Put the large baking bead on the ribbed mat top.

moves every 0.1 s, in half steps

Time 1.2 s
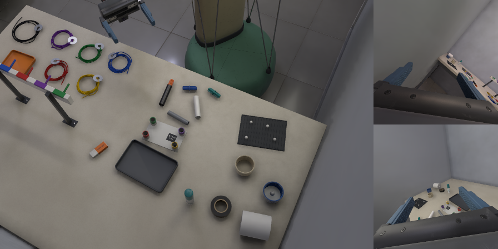C564 R452702424550507414413499450110e432737590 L643742504485507401409461511110e583739663

R503498499 L503500499
R509502493504500501500
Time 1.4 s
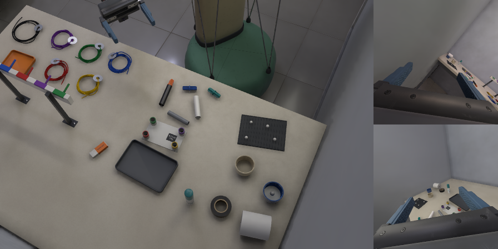C564 R452701424550507414413499450110e431737590 L643742504485507401409461511110e583739663

R518504483507502503500
R529510471513504505500
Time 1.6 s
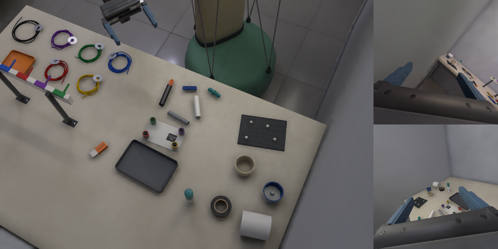C564 R453702422549509414413500450110e429736588 L643742504485507401409461511110e583739663

R541514458519506507500
R555518444524506510500e488532418
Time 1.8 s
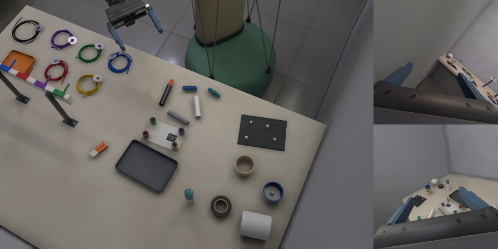C564 R458704417547518413412501453110e426737583 L643742504485507401409461511110e583739663

R566522434529508514500e505552386
R572524428533510515500
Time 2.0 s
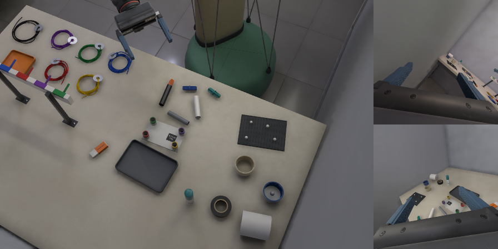C564 R466707409543530415410502456110e427742572 L643742504485507401409461511110e583739663

R575524427535510514500
R573522426535510514500
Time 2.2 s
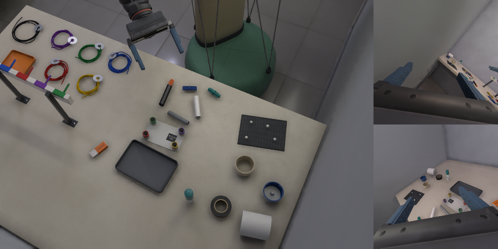C564 R473710401538543418409503459110e429748556 L643742504485507401409461511110e583739663

R573522426534510516500
R572522430534510516500
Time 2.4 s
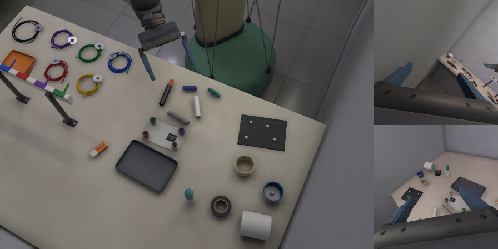C564 R481713393532555423407503463110e430752539 L643742504485507401409461511110e583739663

R573520430535510514487
R572520434533510513500
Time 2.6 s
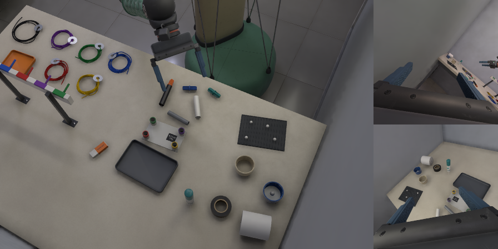C564 R487715387528563427406503466110e432753521 L643742504485507401409461511110e583739663

R574520435533510513474
R575520433532510513500
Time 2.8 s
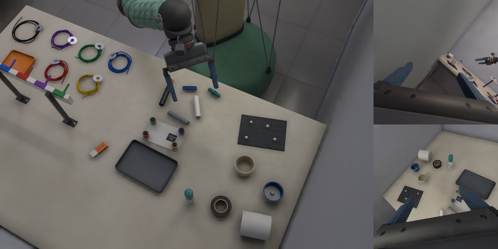C564 R496718378520575437404501471110e435752504 L643742504485507401409461511110e583739663

R575518431528508511461e498456350
R575518433519504507500e457432366
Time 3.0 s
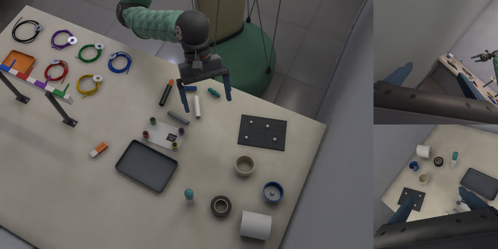C564 R504721370515581443403500474110e436749488 L643742503485507401409461511110e583739663

R571518432507500503460e464436391
R571520432500498500460e504462415
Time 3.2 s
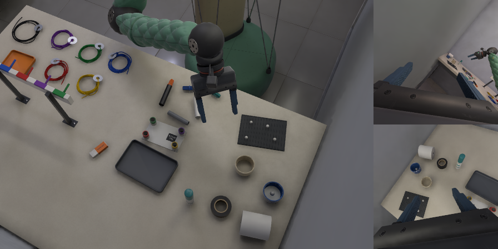C564 R510723364514582445403500475079e432741476 L643742503485507401409461511110e583739663

R575520431498498499467e534478427
R579524428e547484431
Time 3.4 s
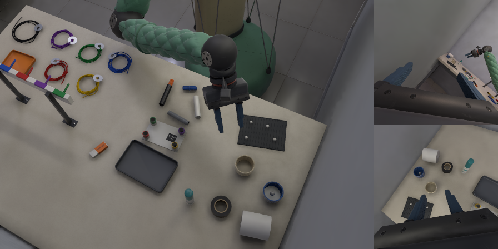C564 R520726354514582445403499474046e435739468 L643742504485507401409461511110e583739664

R576526429501500498487e551486437
R575532431506500500500e549476427
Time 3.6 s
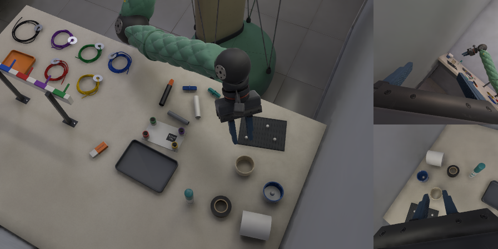C564 R525728348514583445403499475033e440737461 L643742504485507401409461511110e583739663

R575536433518498503487e546454408
R568542439528498505500e543440399
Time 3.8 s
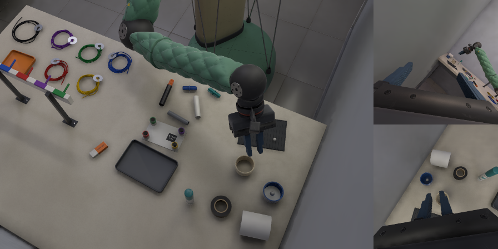C564 R535734339512587453403499474020e445732451 L643742504485507401409461511110e583739664

R563546441532498506500e559444403
R556550452532498506500e565454420
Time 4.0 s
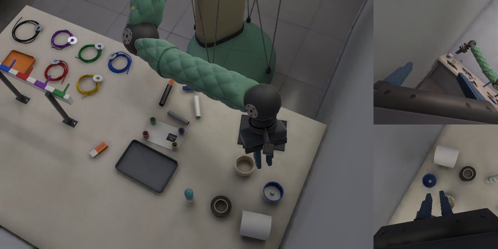C564 R541740332509593464403499474020e451726441 L643742504485507401409461511110e583739664

R548552461530498506500e560456431
R533548472524500505500e551470454
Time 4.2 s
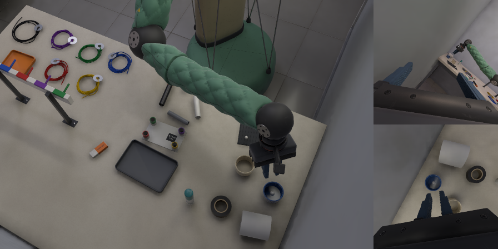C564 R546746328507596474403500474020e457721433 L643742504485507401409461511110e583739664

R521544480516500504500e548488472
R513534488510500502500
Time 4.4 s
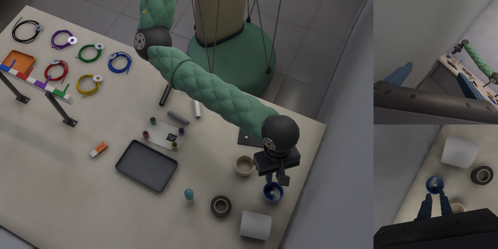C564 R547751326505598479403500474020e461720430 L643742504485507401409461511110e583739664

R507524494
R503512499
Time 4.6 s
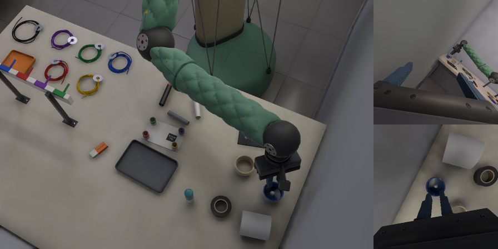C564 R548753325505598481403500474020e463720430 L643742504485507401409461511110e583739664

hold
hold
R502496501
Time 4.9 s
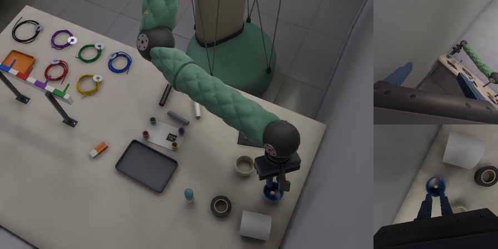C564 R548754325505598481403500474020e464720430 L643742504485507401409461511110e583739664

hold
R502498501
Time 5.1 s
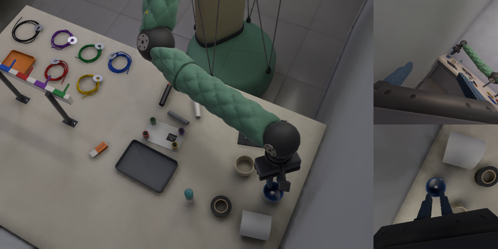C564 R548754325505598480403500474020e464720430 L643742504485507401409461511110e583739664

R501506496498500499500
R501514492
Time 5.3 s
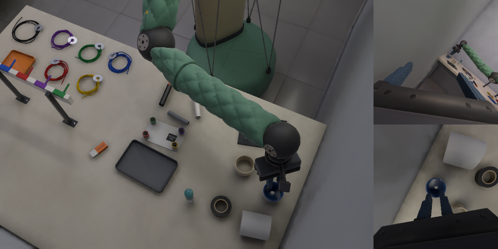C564 R548755324506598480403500474020e464720430 L643742504485507401409461511110e583739664

R501524492
R503530493
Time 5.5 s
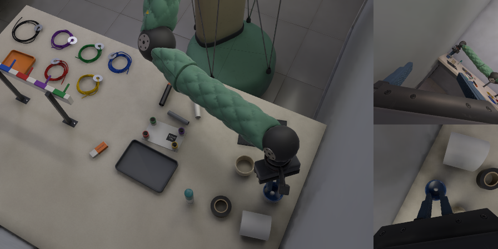C564 R548758323506598480403500474020e465720430 L643742504485507401409461511110e583739664

R505532493
R502530494
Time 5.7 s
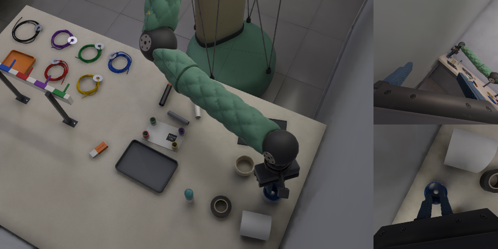C564 R548761322506598480403500474020e466721430 L643742504485507401409461511110e583739664

R501522496
R501520498497500501500
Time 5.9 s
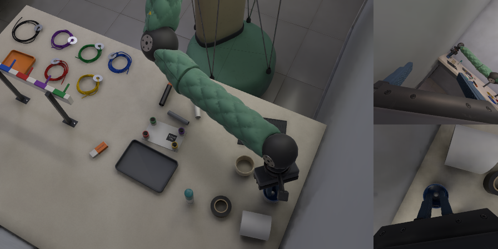C564 R549765321506598480403500474020e466721430 L643742504485507401409461511110e583739664

R503516499
R503512499
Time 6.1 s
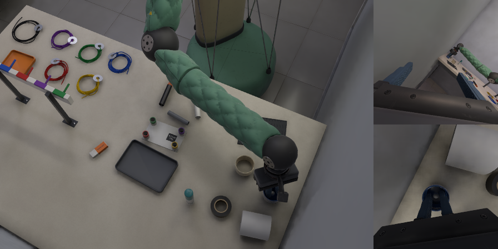C564 R549766321505598479403500474020e467722430 L643742504485507401409461511110e583739664

R500506500
R500504500
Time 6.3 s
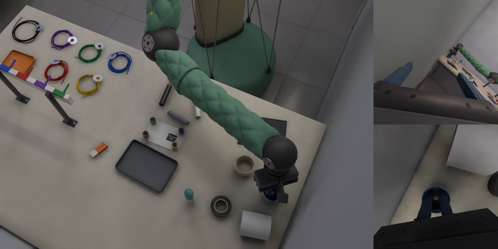C564 R549768321505598479403500474020e467722430 L643742504485507401409461511110e583739664

hold
hold
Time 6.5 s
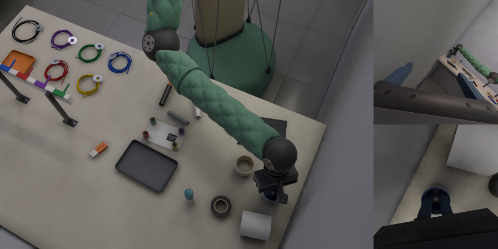C564 R549769321505598479403500474020e467722431 L643742504485507401409461511110e583739664

R501494503500500500490
hold
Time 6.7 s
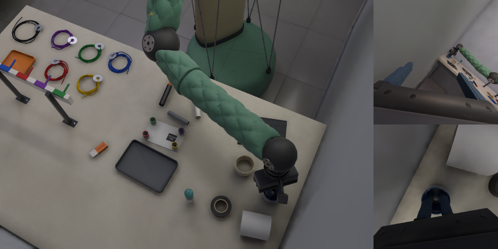C564 R549769321505598479403500474020e467722430 L643742504485507401409461511110e583739664

R501496503
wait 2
R500492504
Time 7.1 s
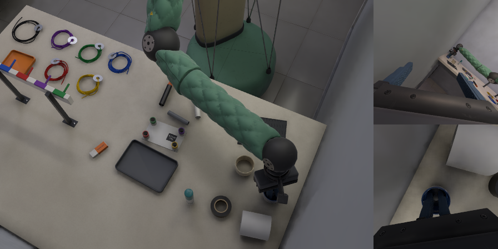C564 R549769321505598479403500474013e467722430 L643742504485507401409461511110e583739664

R500484504e509502499
R499474504
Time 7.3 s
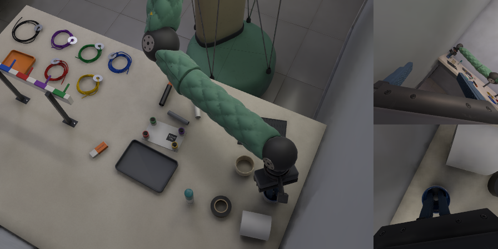C564 R549767321505598479403500474013e467722431 L643742504485507401409461511110e583739664

R500466506
R500460506
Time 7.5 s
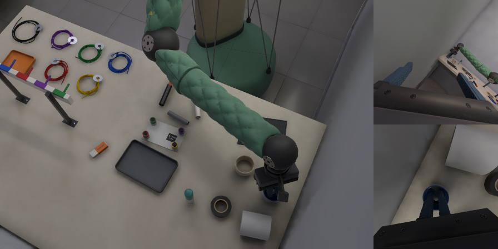C564 R549764321505598479403500474013e467722430 L643742504485507401409461511110e583739664

R500456506
R500460506
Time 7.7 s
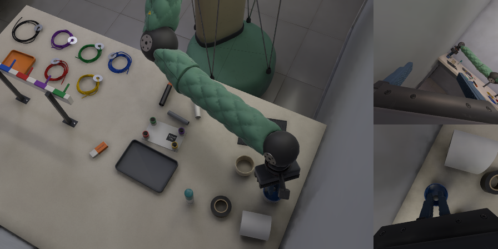C564 R549760322505598479403500474013e466721430 L643742504485507401409461511110e583739664

R500468504
R500480504
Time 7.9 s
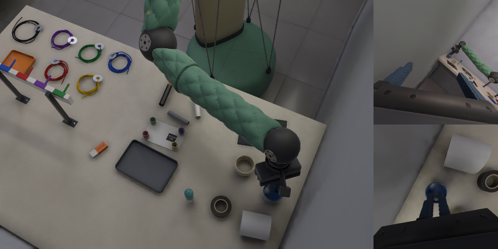C564 R549757322505598479403500474013e465720429 L643742504485507401409461511110e583739664

R501490503
hold
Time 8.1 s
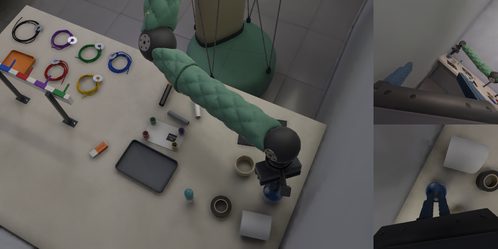C564 R548756322505598479403500474013e465720429 L643742504485507401409461511110e583739664

hold
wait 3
R500492504
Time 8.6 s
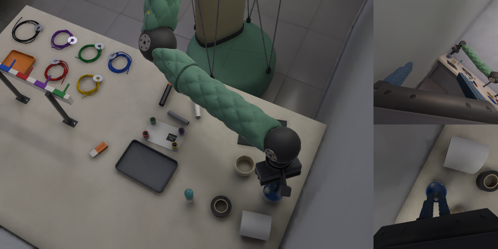C564 R549756322505598479403500474013e465720429 L643742504485507401409461511110e583739664

hold
hold
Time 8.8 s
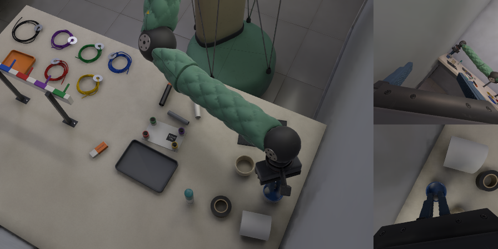C564 R549756322505598479403500474013e465720429 L643742504485507401409461511110e583739664

hold
R500494515496498499500
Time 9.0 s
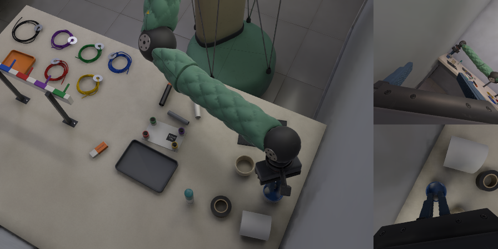C564 R548756322505598479403500474013e465720429 L643742504485507401409461511110e583739664

R500490528494498498500
R496488542491498496500
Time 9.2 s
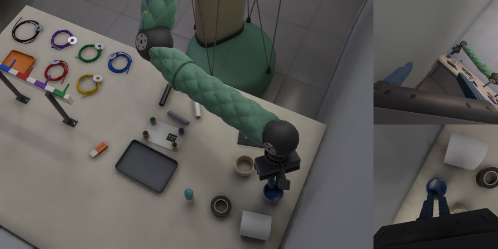C564 R548755325506597477404500473013e462721431 L643742504485507401409461511110e583739664

R495486556486498497500e461524538
R494488573484496496500e450530549
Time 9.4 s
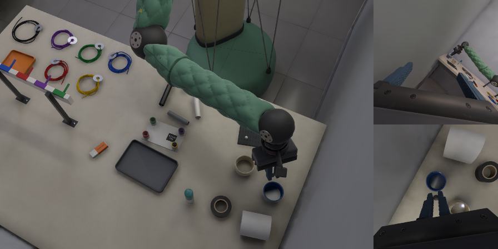C564 R548754332508595471404500472013e457723435 L643742504485507401409461511110e583739664

R495490587483496495500e441530556
R493492588481496493500
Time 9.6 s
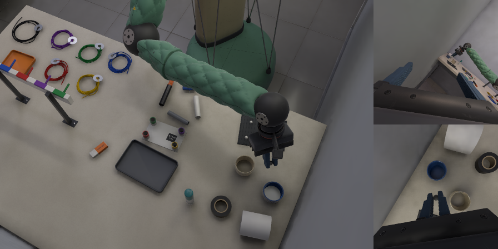C564 R547753341511593465404500471013e451726441 L643742504485507401409461511110e583739664

R493496588480496492500
R493500581479496494500
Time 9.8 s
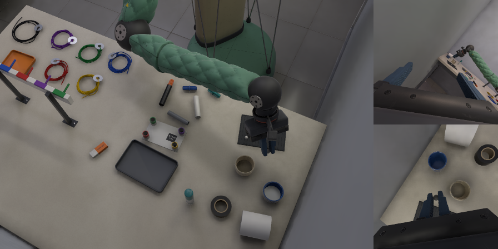C564 R546753350514590458405500469013e443728447 L643742504485507401409461511110e583739664

R497504576481496494500
R496512568484496496500
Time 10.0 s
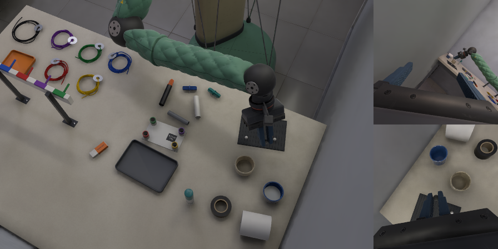C564 R546754358516586452405500468013e437730453 L643742504485507401409461511110e583739664

R497520561491498496500
R496528548
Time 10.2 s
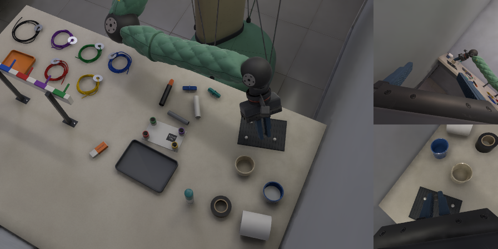C564 R545756364518585450405500468013e433731458 L643742504485507401409461511110e583739664

R497534535
R500538522
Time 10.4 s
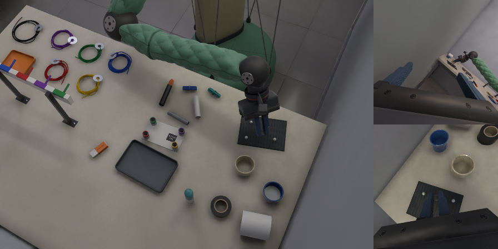C564 R545761367517585450405500468013e431733462 L643742504485507401409461511110e583739664

R500534511
R500528506
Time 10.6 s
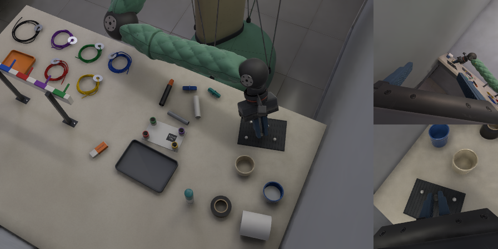C564 R545764367517585450405500468013e431734463 L643742504485507401409461511110e583739664

R500522504
R501514503
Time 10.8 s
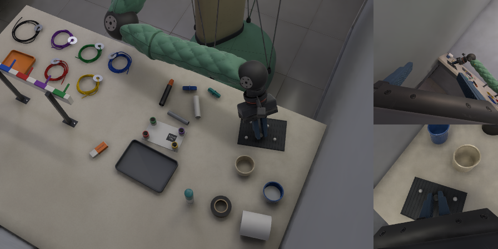C564 R545767368517585450405500468013e431734464 L643742504485507401409461511110e583739664

R501508503
hold
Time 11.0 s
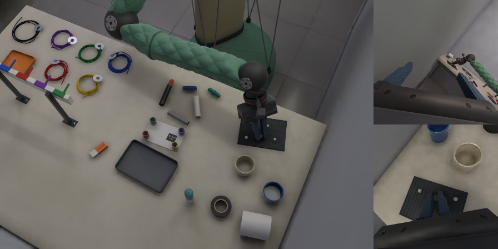C564 R545768368517585450405500468013e431735465 L643742504485507401409461511110e583739664

hold
hold
R499496502500500500513
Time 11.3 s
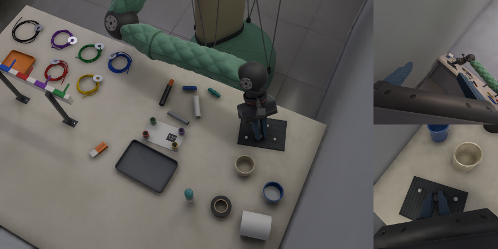C564 R545768368517585450405500468013e431735465 L643742504485507401409461511110e583739664

hold
hold
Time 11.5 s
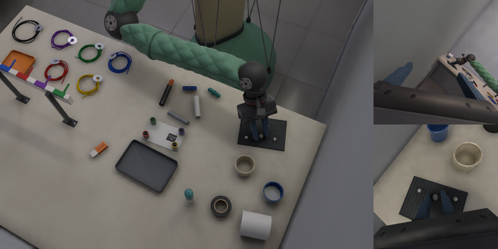C564 R545768368517585450405500468025e431735465 L643742504485507401409461511110e583739664

hold
R501490503
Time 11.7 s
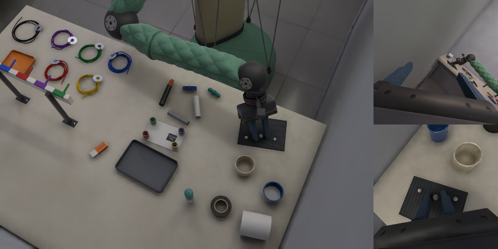C564 R545768368517585450405500468026e431735465 L643742504485507401409461511110e583739664

R501478503
R500460506500500500524
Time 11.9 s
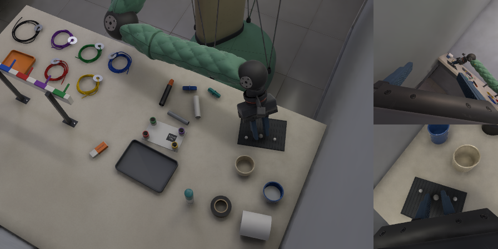C564 R545766368517585450405500468026e431734464 L643742504485507401409461511110e583739664

R498442510
R495426517
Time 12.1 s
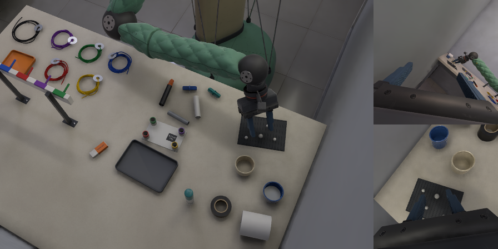C564 R544759369518585450405501468050e430733463 L643742504485507401409461511110e583739664

R492416525e489486489
R493414527
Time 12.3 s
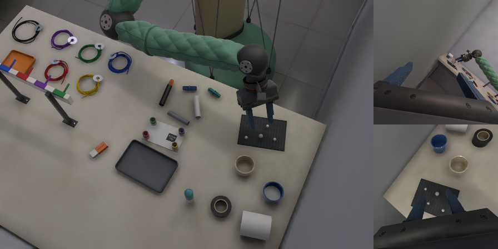C564 R543752371518585450405500468050e429731462 L643742504485507401409461511110e583739664

R493424527
R493438523
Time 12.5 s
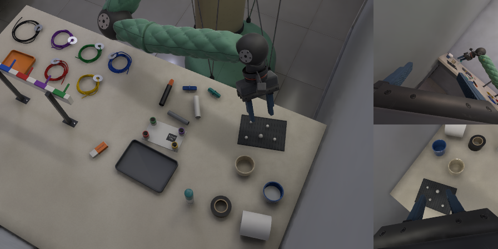C564 R542743374518585450405500468050e427729461 L643742504485507401409461511110e583739664

R495456517
R497472512
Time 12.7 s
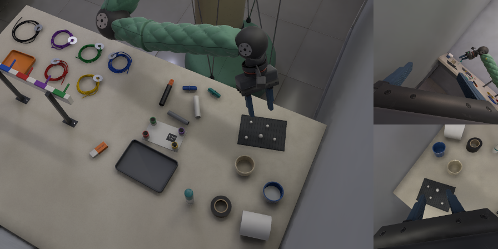C564 R542739376518585450405501468050e426728460 L643742504485507401409461511110e583739664

R500486506
hold
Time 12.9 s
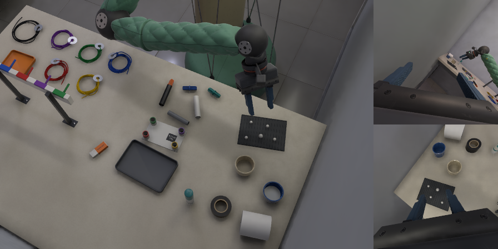C564 R542738376518585450405500468050e426728460 L643742504485507401409461511110e583739664

hold
hold
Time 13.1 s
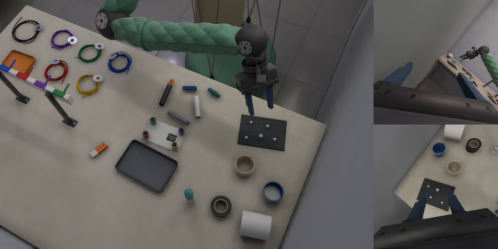C564 R542738376518585450405500468050e426728460 L643742504485507401409461511110e583739664

hold
hold
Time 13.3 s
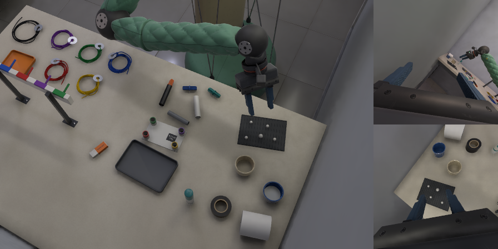C564 R542738376518585450405500468050e426728460 L643742504485507401409461511110e583739664

hold
hold
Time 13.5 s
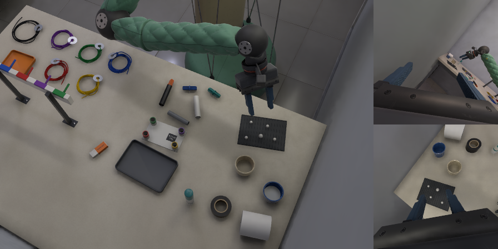C564 R542738376518585450405500468050e426728460 L643742504485507401409461511110e583739664

done
